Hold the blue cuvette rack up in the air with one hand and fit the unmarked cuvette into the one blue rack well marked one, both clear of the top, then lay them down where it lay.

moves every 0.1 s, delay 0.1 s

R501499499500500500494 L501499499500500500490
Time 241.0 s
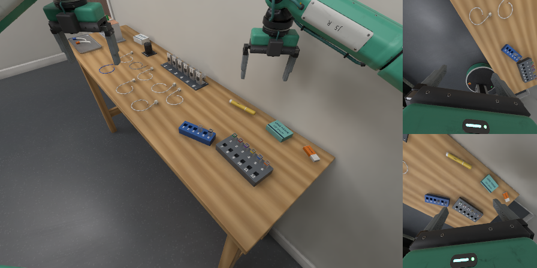C547 R545583381500600500599500490110e606551315 L430567374500600499600500490110e371550314

R500501496501498500500 L507501499500498500500e504497503
R498503492503495500495e507499496 L518504500499494500489e508493506
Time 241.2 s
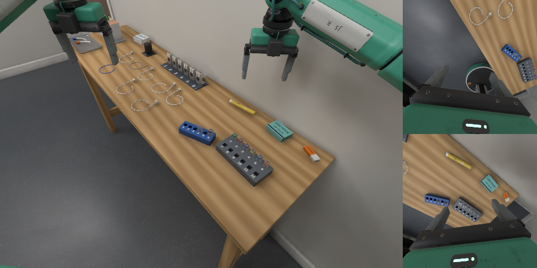C547 R546583381500600500599500490104e606551315 L430567375500600499600500491100e371550314

R497506488505491500500e511499494 L531508501498489500500e515487511
R496509484506487500494 L543513502498484500489e520481513
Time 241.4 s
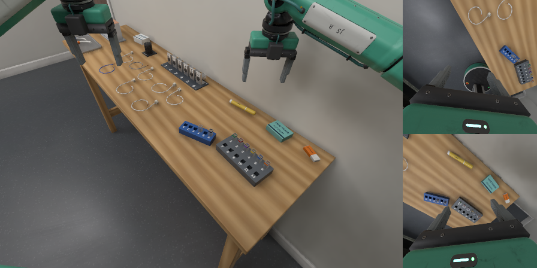C547 R545584380500600503600500495099e608551314 L435569375500600498600500497090e373549315

R495513482507485500500 L548516503498482500500e525475514
R493513482508484501494 L549518503497481499489e529482517
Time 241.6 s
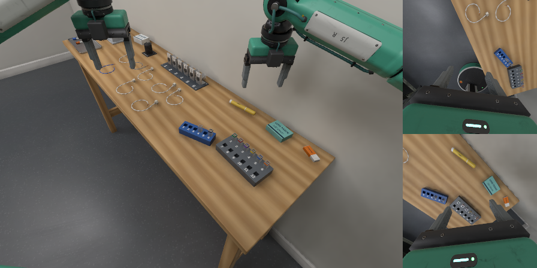C547 R543587376500600508600500506093e611552313 L445572376500600496600500510079e377545318

R493512483507484502500 L548519502498481499500e530496519
R492513483507484502495 L547521502498481499490e531505520
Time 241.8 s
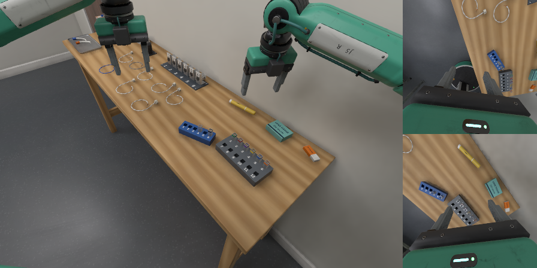C547 R542589373497599514598500518087e614554311 L455576376501600494597501524068e382540321

R492515484507485502500 L546522503498481498500e533508520
R491516485507485503494 L546523502498482498489e531510517
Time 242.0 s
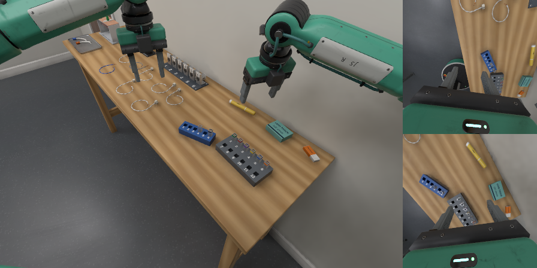C547 R540593369494598519596500530082e618556309 L465582377502600492593501538058e389541325

R490516486507484504500 L545526501498482498500e531512516
R491516487507484504494 L543529501498481498490e529514514
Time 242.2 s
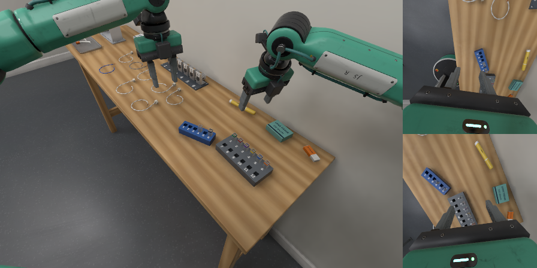C547 R538596366490597523591500540076e620559307 L475587378504600491586501550047e396542329

R490518488506484504500 L540532501498481498500
R490519490506484504496 L538534500498482497500
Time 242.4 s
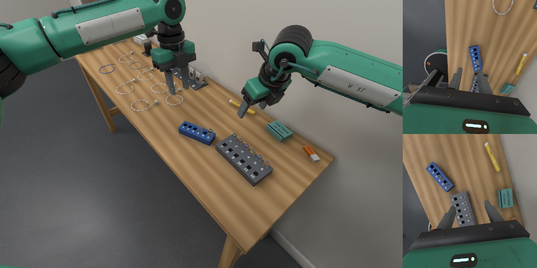C547 R536600364484595527586500551070e623562304 L485594378507599490578501562037e402545332

R489519492506485505500 L533536500499482497500
R489519493506485506500 L526537499499481498500
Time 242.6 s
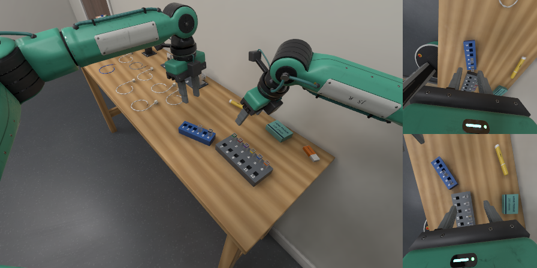C547 R533605362478593529579500561066e625566302 L493602378510599490569501573037e407549334

R489519495506484506500 L518533498499483498500
R490518497506484506500 L512527498500488498500e506514502
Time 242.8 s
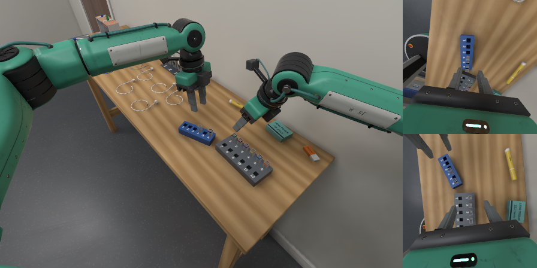C547 R531609361470591530571500570066e627570300 L498610378512599490558501582037e411554335

R491515498504487505500 L506519498500493498500e504508502
R493512499503491504500 L503511498500497499500
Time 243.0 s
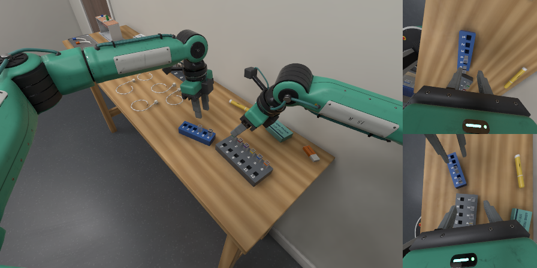C547 R529613361463588530563500578066e628574298 L500616378514599491551500586037e412557336

R496509500502495502500 L500506499
R498505500 L500502499
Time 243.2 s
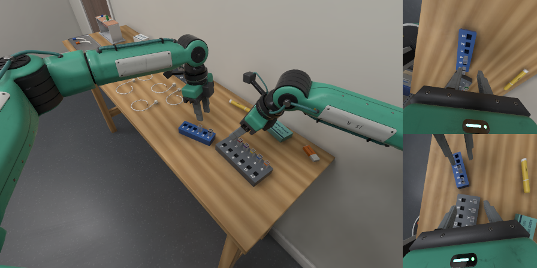C547 R528616361459587529558500582066e629576297 L501618378515599491550500587037e412558336

R498502500 L499500499
hold
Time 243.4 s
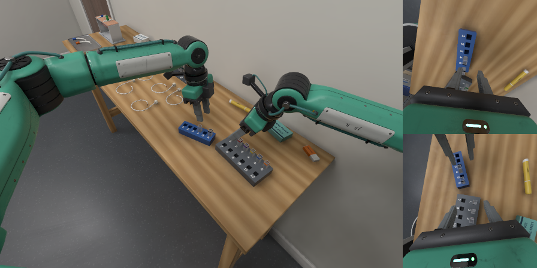C547 R527617361459586529557500582066e629577297 L501618378515599491550500587037e412558336

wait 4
R499498498 L499498498
hold
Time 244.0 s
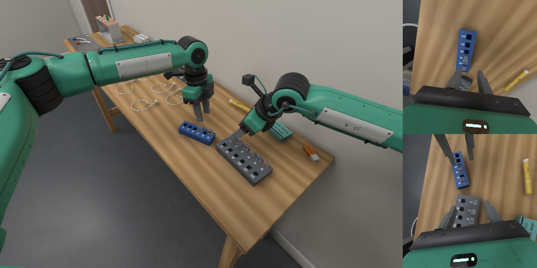C547 R527617361459586529557500582066e629577297 L501618378515599491550500587037e412558336

hold
hold
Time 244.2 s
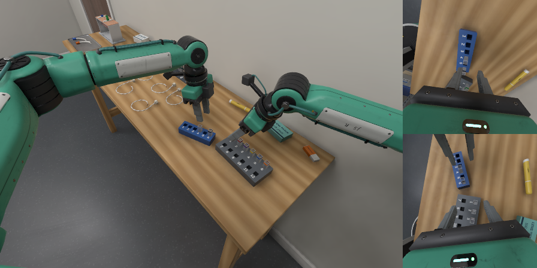C547 R527617361459586529557500582066e629577297 L501618377515599491550500587037e412558336

L496501496
L492505493
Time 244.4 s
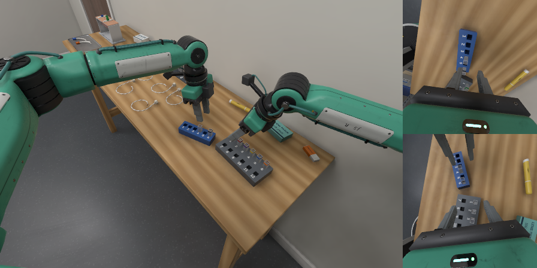C547 R527617361459586529557500582066e629577297 L500618377515599491550500587037e412558336

L492513493
L494520494500500500497
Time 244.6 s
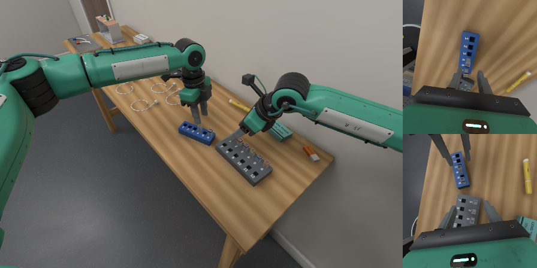C547 R527617361459586529558500582066e629577297 L498620376515599491550500587037e410559335

R500499499 L496521496
L498519498500500500495
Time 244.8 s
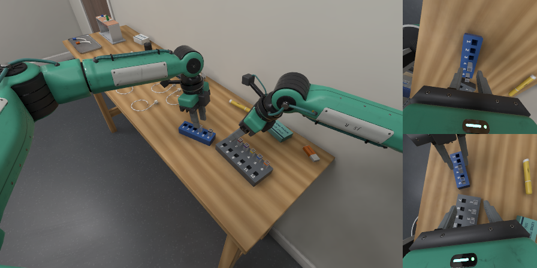C547 R527617361459586529558500582066e629577297 L497625375515599491550500587034e409561335

L499512499
L500506498500500499492
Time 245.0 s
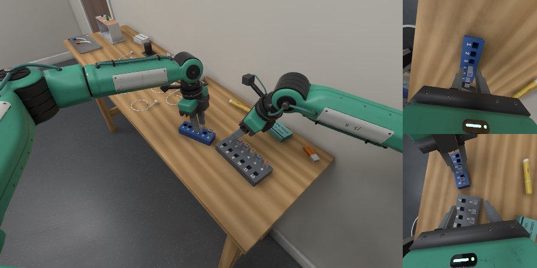C547 R527617361459587529558500582066e629577297 L497629375515599491550500587029e408564334

L500502499
L500501499
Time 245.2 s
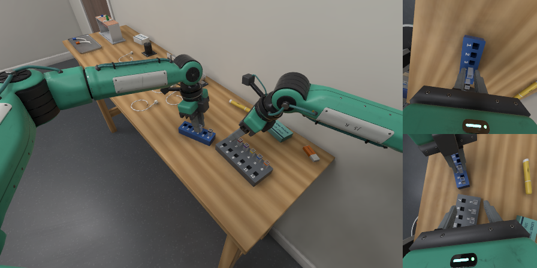C547 R527617361459586529558500582066e629577297 L497630375515598491550500587021e408565334

hold
L499499499500500500488
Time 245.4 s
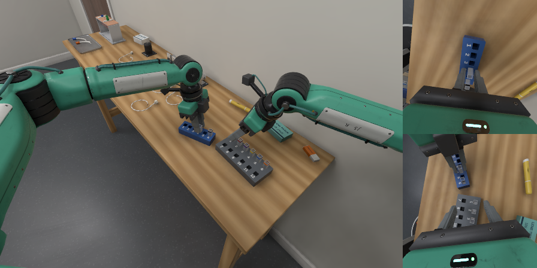C547 R527617361459586529558500582066e629577297 L497630375516598491550500587021e408565334

L499499499
hold
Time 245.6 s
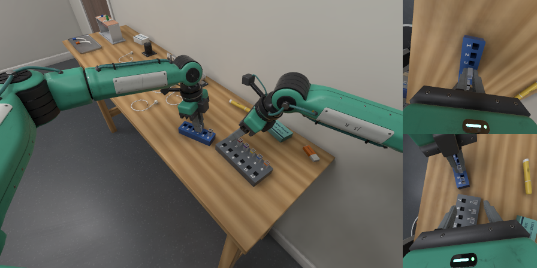C547 R527617361459586529558500582066e629577297 L497630375516598491550500587012e408565334

hold
L500499499500500500496
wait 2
L499495499
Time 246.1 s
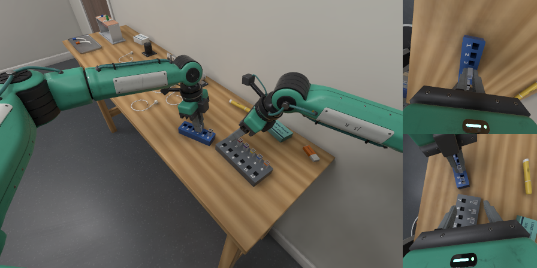C547 R527617361459587529558500582066e629577297 L497630375516598491550500587012e408565334

R498499499 L499491499
R491502502 L500485499
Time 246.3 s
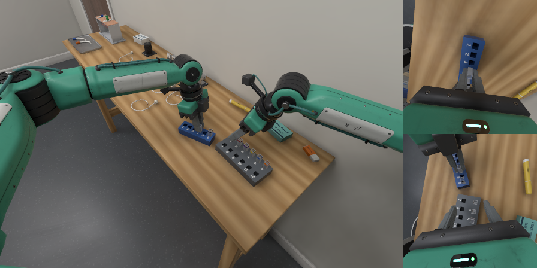C547 R527617361459586529558500582066e629577297 L497629375516598491550500587012e408565334

R483507505 L500480499e501487501
R474513509500499500500e477506518 L498475500e500485500
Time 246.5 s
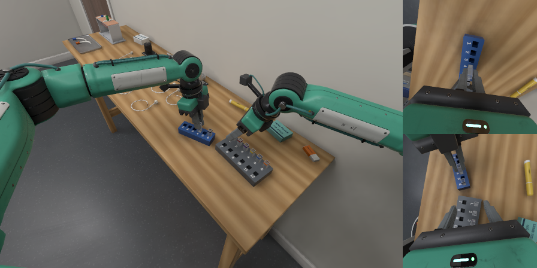C547 R525617362459586529557500582066e627577298 L497626375516598491550500587012e408563334

R468516513 L494470502
R465519514500499500500 L490466504
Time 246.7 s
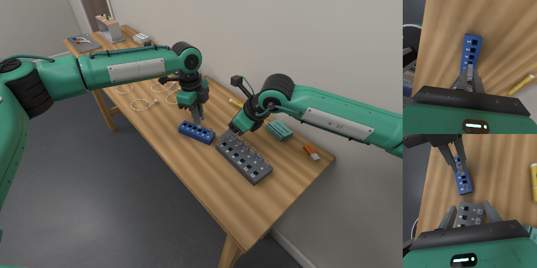C547 R519620364459587528557500582066e623579302 L497620375516598491550500587012e407560334

R467524512500499500497 L486464507
R474524511 L483464509
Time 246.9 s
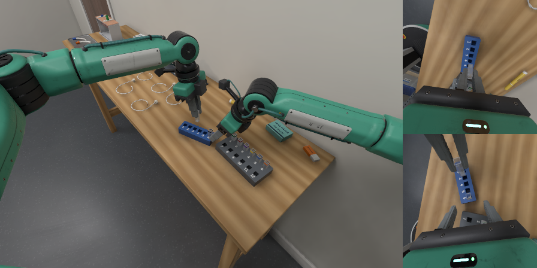C547 R511626367459587528556501583065e617580306 L494612376516598491550500587012e406557334

R481523509500500500497 L481465509
R488517506 L482469508500501501500
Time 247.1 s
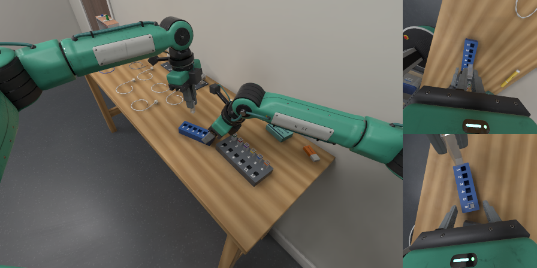C547 R506631370459587527556501583060e611583309 L491605379516598491550500587012e404553333

R494509502501500500494 L485475508
R498504500 L490483506e500489499
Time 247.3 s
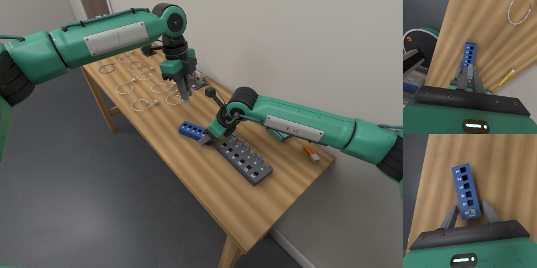C547 R504634371459587527556501583054e608585310 L487598381515598491550500586012e403550332

R499502500 L493488503e498493498
hold
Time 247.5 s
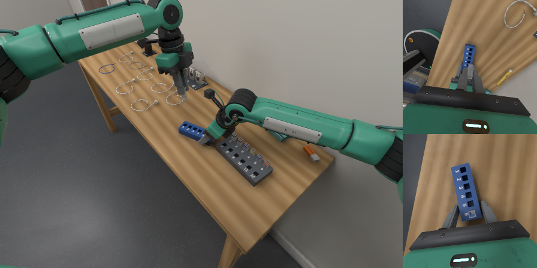C547 R504636371459587528556500583054e607586310 L485595382515598491550500586012e402548332

hold
hold
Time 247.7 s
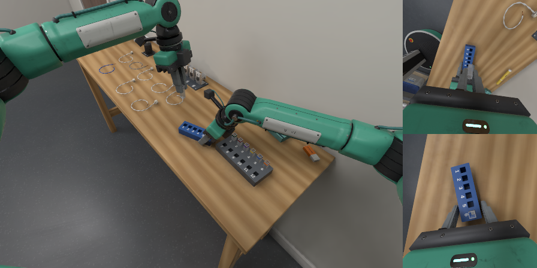C547 R503636372459587528556500583054e607586310 L484595382515598491550500586012e401547332

R501499499500501500476 L501499499
hold
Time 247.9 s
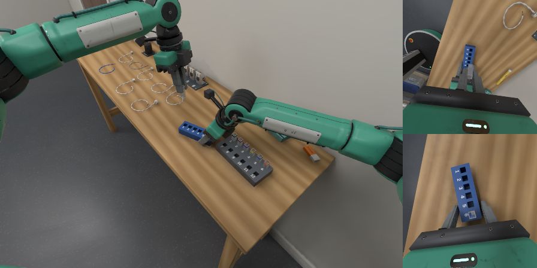C547 R503636372459587528556500583054e607586310 L484595382515598491550500586012e402548332

R500499499500500500500
hold
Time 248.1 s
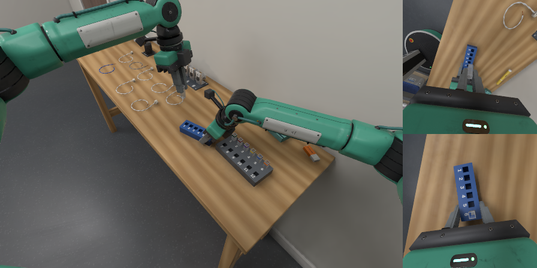C547 R504636372459587528557500582045e607586310 L484595382515598491550500586012e402547332

hold
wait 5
R500489499 L501500500500501500500
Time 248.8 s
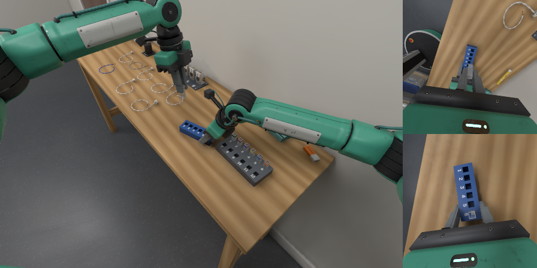C547 R503636372459587528556500583045e607586310 L484595382515598491550500586012e402547332

R500478499 L501502501500502499500
R501465499 L501504501500503499500
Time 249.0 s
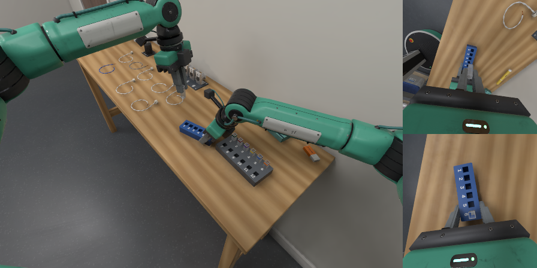C547 R503634372459587528556500583045e607586311 L484595383515598491551500586012e402548332

R500458499 L501505502500504499500
R500458499 L501506501
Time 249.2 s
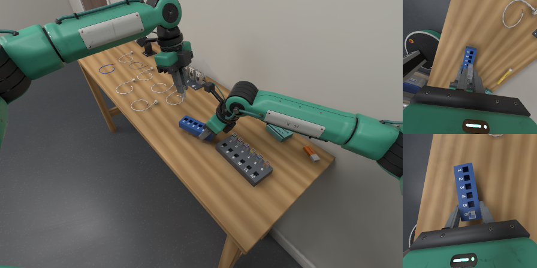C547 R504627372459587528556500583045e607582311 L485596383515598490553500585012e402548332

R500464498 L501506500500501500500
R500474499 L500504499
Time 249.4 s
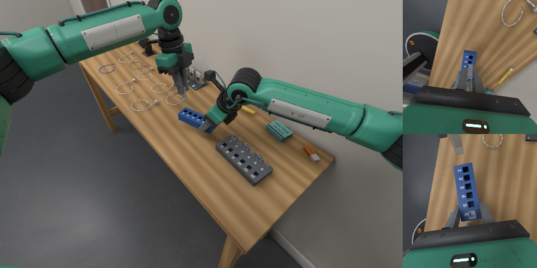C547 R504618372459587528556500583045e607577312 L485597384516598490555500584012e403549332

R500484499 L500501499
R500493499 L500500499
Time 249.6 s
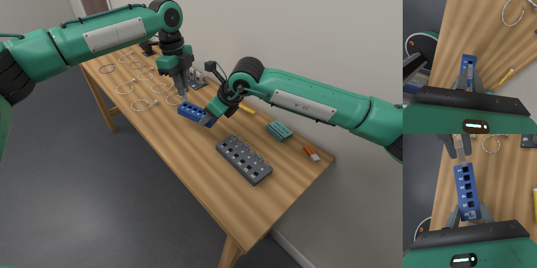C547 R504612371459587528556500583045e608574313 L485599384516598490555500583012e403550332

R500497499
hold
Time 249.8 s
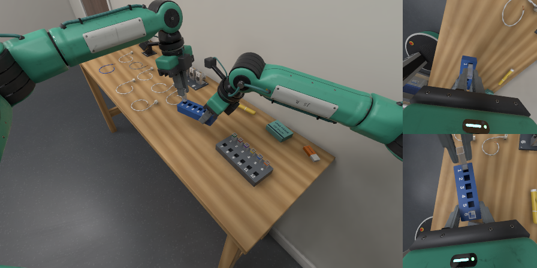C547 R504611371459587528556500583045e608574313 L485599384516598490555500583012e403550332

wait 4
R501499499
hold
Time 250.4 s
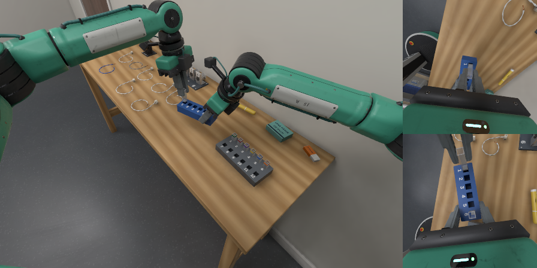C547 R504611372459587528556500583045e607574313 L485599384516598490555500583012e403550332

hold
hold
L500501499499501501500
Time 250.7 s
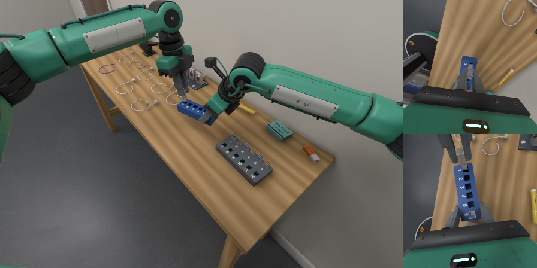C547 R504611372459587528556500583045e608574313 L485599384516598490555500583012e403550332

L501502499
L501503499
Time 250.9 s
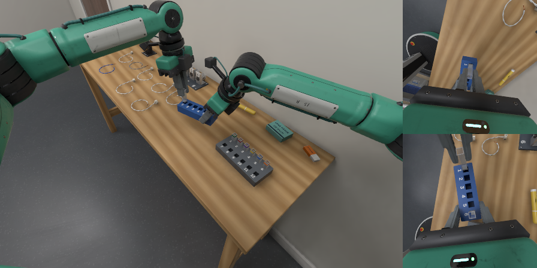C547 R504611372459587528556500583045e608574313 L485599384515598488556501583012e403550333

L500502499
L499502498
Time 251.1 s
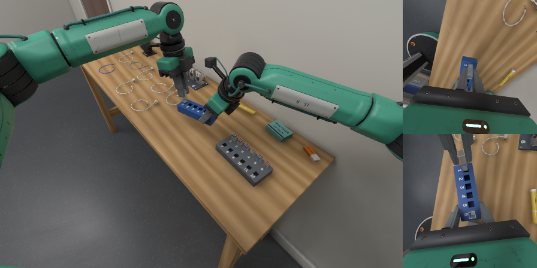C547 R504611372459587528556500583045e608574313 L485600384515598488556502583012e404551333

hold
L501501499
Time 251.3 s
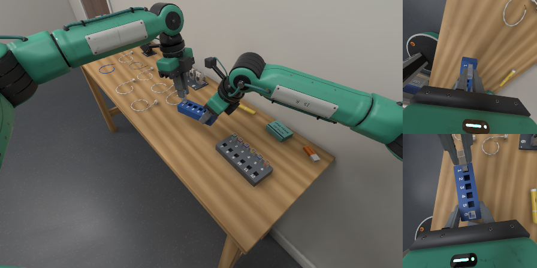C547 R504611371459587528556500583045e608574313 L485601384515598489556501583012e404551333

L502501499
hold
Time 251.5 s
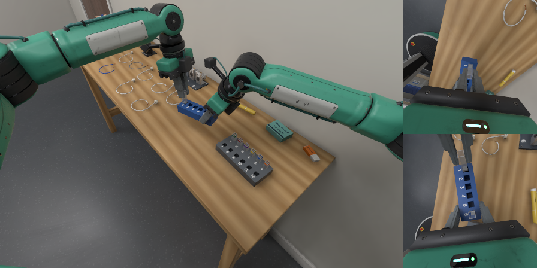C547 R504611372459587527557500582045e607574313 L485601384515598488556501583012e404551333

hold
L500500498
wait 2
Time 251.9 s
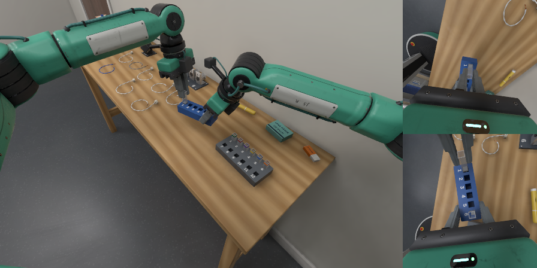C547 R504611371460587527556500583045e607573313 L485601384515598489556501583012e404551333

hold
L501499499
L502499498
L502500498
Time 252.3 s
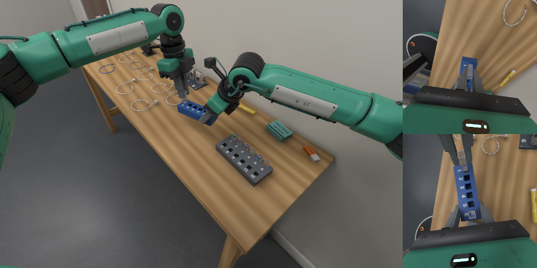C547 R504611372459587528556500583045e607573313 L485601384515598489556501583012e404551333

hold
L500500499
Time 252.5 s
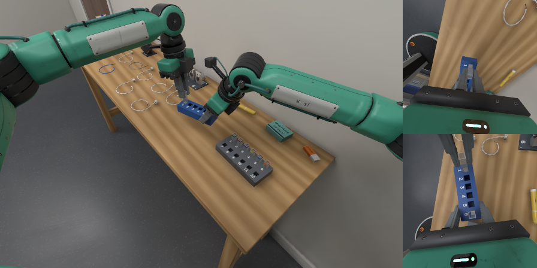C547 R504611372459587528556500583045e608574313 L486601384514598489556501583012e404551333

hold
hold
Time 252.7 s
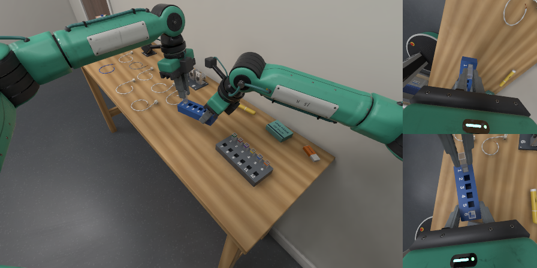C547 R504611372459587528556500583045e608574313 L486601384514598489556501583012e404551333

hold
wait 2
L500503499
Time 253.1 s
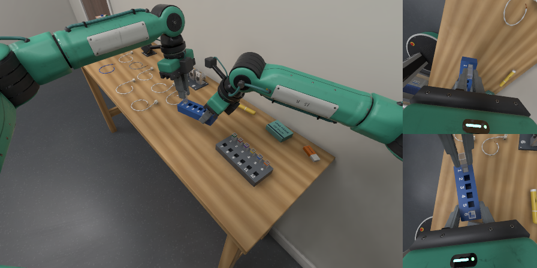C547 R504611372459587528556500583045e608574313 L486601384515598489556501583012e404551333

L500507499
L500508499
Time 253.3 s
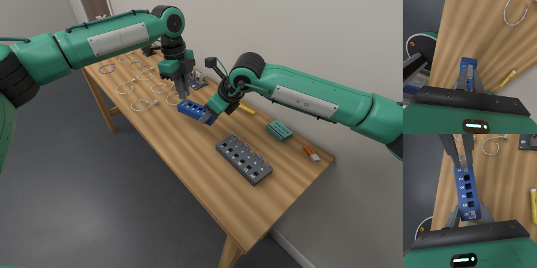C547 R504611372459587528556500583045e608574313 L486602384515598489556501583012e404552333

L500507499
L500504498
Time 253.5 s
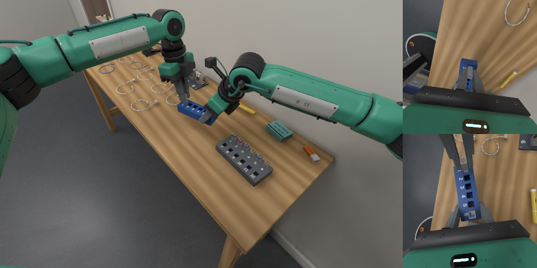C547 R504611372459587528556500583045e608574313 L486604384515598488556502583012e404553333

L500502498
hold
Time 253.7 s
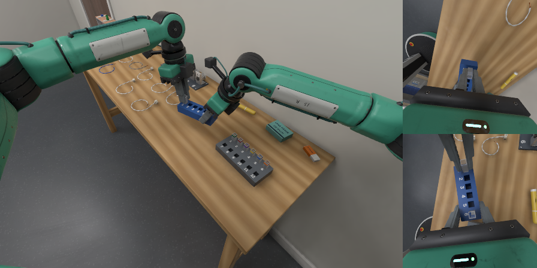C547 R504611371459587528556500583045e608574313 L485605384515598489556501583012e404553333

hold
hold
L500499499500500500518
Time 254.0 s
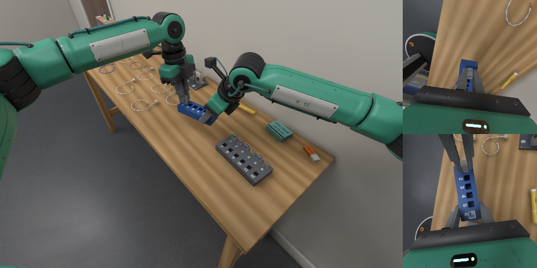C547 R504611371459587528556500583045e608574313 L486606384515598489556501583012e404554333

hold
hold
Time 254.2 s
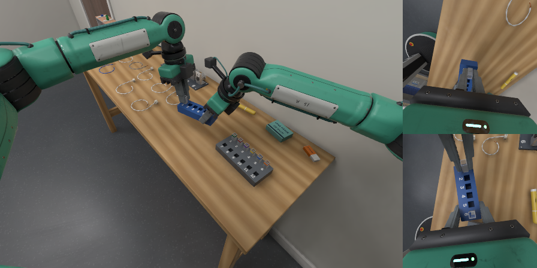C547 R504611372459587528556500583045e608574313 L485606384515598488556501583023e404554333

hold
R500504498 L500496499500500500503
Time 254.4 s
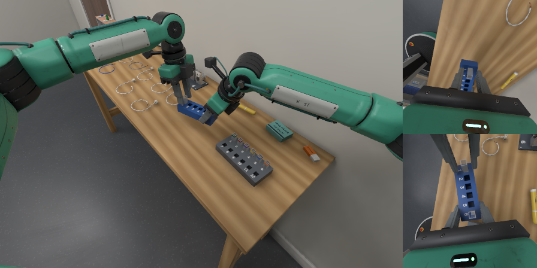C547 R504611372459587528556500583045e608574313 L485606384515598488556501583030e404554333

R500513498 L499489499
R500525499 L496482502500500500503
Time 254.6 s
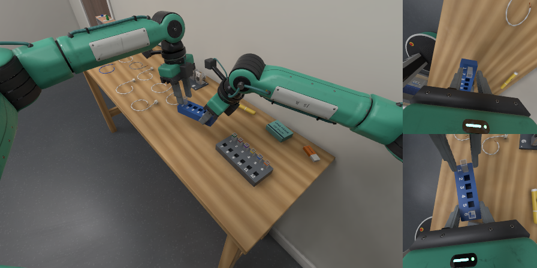C547 R504612371459587528556500583045e608574313 L485605384515598488556502583033e404553333

R501536499 L491476505e500488499
R500540499 L485476509e498487498
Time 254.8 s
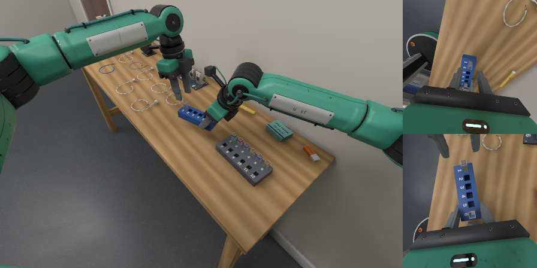C547 R504619372459587528556500583045e608577313 L484600385515598488556501583036e404552333

R500536499 L479482513
R500528499 L477488514500500500504
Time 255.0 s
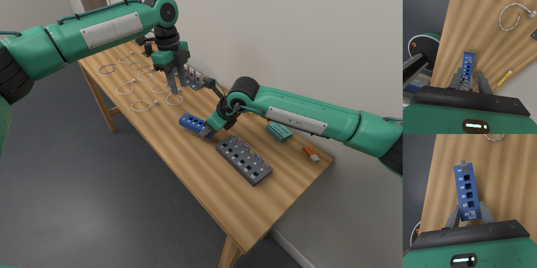C547 R504629371459587528556500583045e607582312 L480596387515598488556501583036e403549332

R500517499 L478493513
R500508499 L483496510
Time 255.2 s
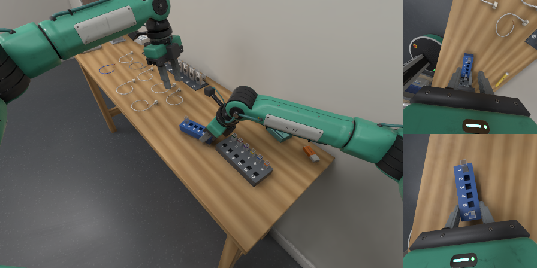C547 R504634371459587528556500583045e607585311 L475594391515598488556501583040e402548332

R500503498 L489498506
L494499502
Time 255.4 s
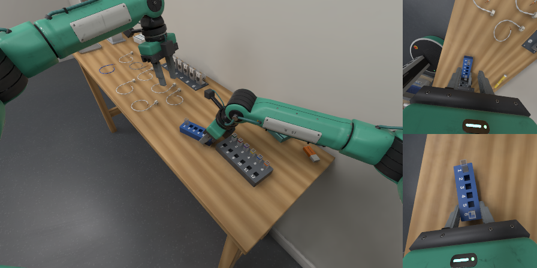C547 R504636371459587528556500583045e607586310 L472593393515598488556501583040e401548331

R501499499
hold
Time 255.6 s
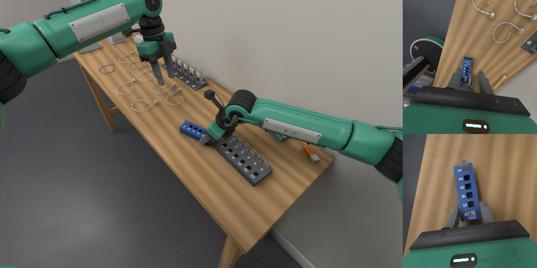C547 R504636371459587528556500583045e607586310 L471593393515598488556501583040e400548331

hold
hold
R500499499500500500519
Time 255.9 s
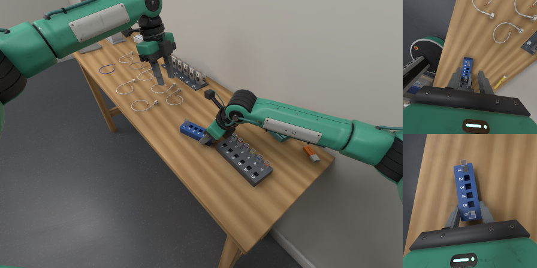C547 R504636371459587528556500583045e607586310 L471594393515598488556502583040e400548331

hold
hold
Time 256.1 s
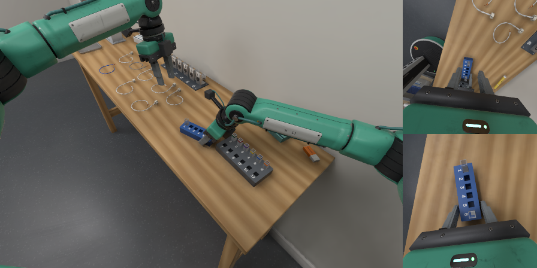C547 R504636371459587528556500583062e607586310 L471594393515598488556502583040e400548331

hold
R503495497
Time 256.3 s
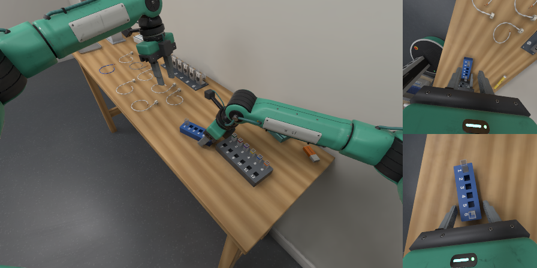C547 R504636371459587528556500583064e607586310 L471594393515598488556502583040e400548331

R507487494
R514477490
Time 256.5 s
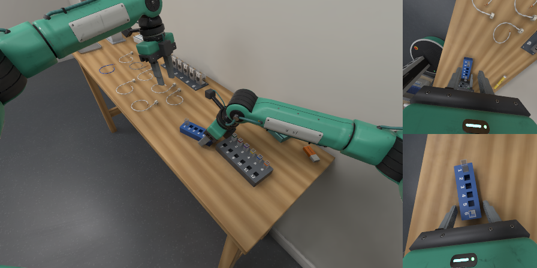C547 R505635371459587528556500583064e608586310 L471594393515598488556502583040e400548331

R521468486
R526464483
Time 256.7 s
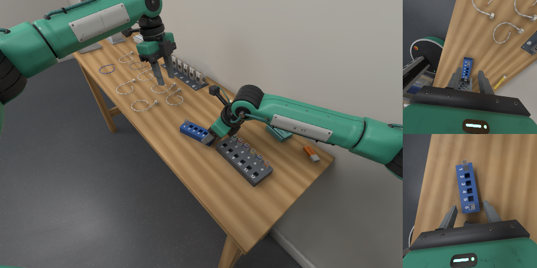C547 R508629368459587528556500583064e611584309 L471594393515598488556502583040e400548331

R528466480
R527469480
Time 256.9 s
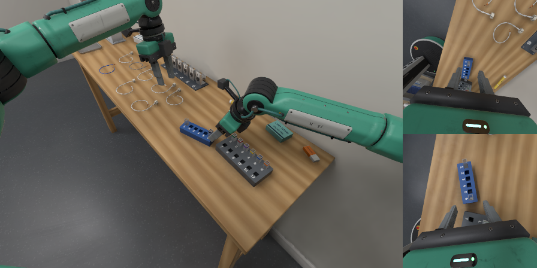C547 R514621365459587528556500583064e617580306 L471593393515598488556502583040e400548331

R526473482
R521480486
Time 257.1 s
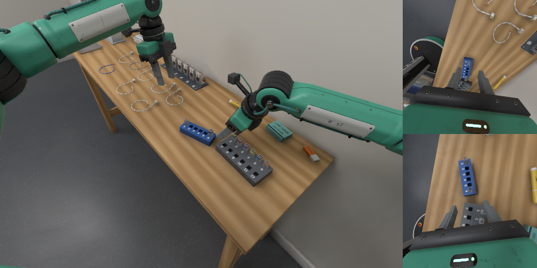C547 R520615361459586528556500583064e622576303 L471593393515598488556502583040e400548331

R514488490
R507493495
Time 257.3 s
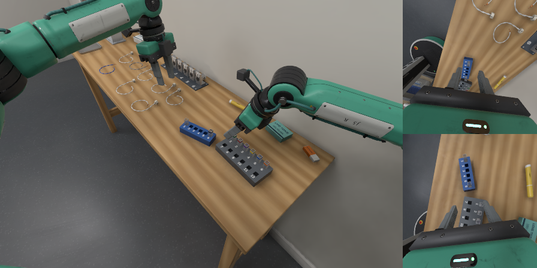C547 R524611358459587528556500583064e627574300 L471593394515598488556502583040e400548331

hold
hold
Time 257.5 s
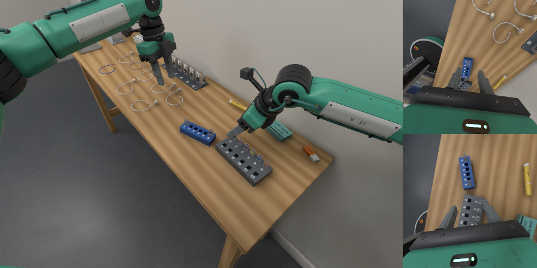C547 R525610357459587528556500583064e628573298 L471593394515598488556502583040e400548331

hold
R500499498
hold
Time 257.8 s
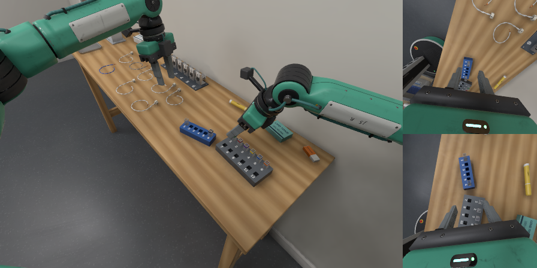C547 R525610357459587528556500583064e629573298 L471594394515598488556502583040e400548331

R500499499
hold
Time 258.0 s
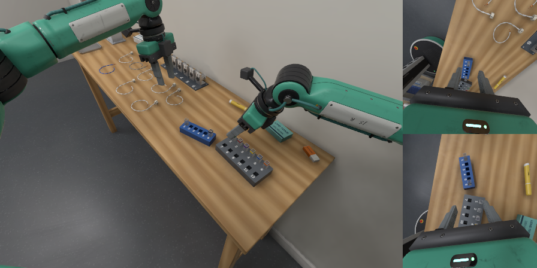C547 R525610357459587528556500583064e629573298 L471594394515598488556502583040e400548331

hold
hold
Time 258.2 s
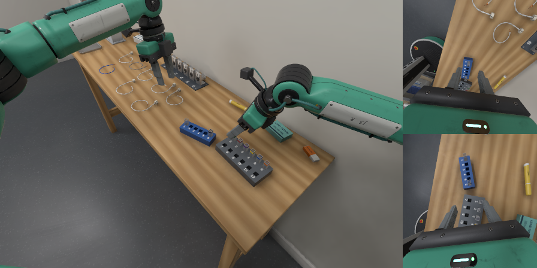C547 R525610357459587528556500583064e629573298 L471594394515598488556502583040e400548331

hold
hold
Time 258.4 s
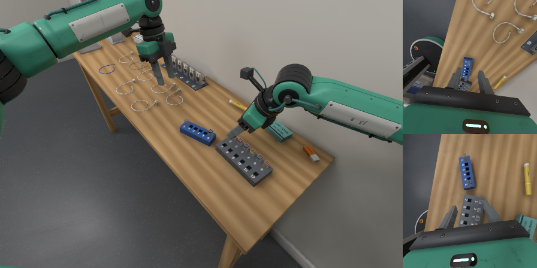C547 R525610357459587528556500583064e629573298 L471594394515598488556502583040e400548331

hold
hold
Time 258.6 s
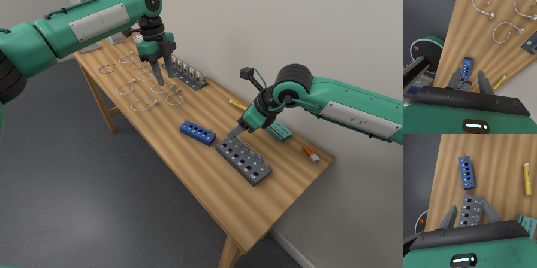C547 R525610357459587528556500583064e629573298 L471593394515598488556502583040e400548331

done
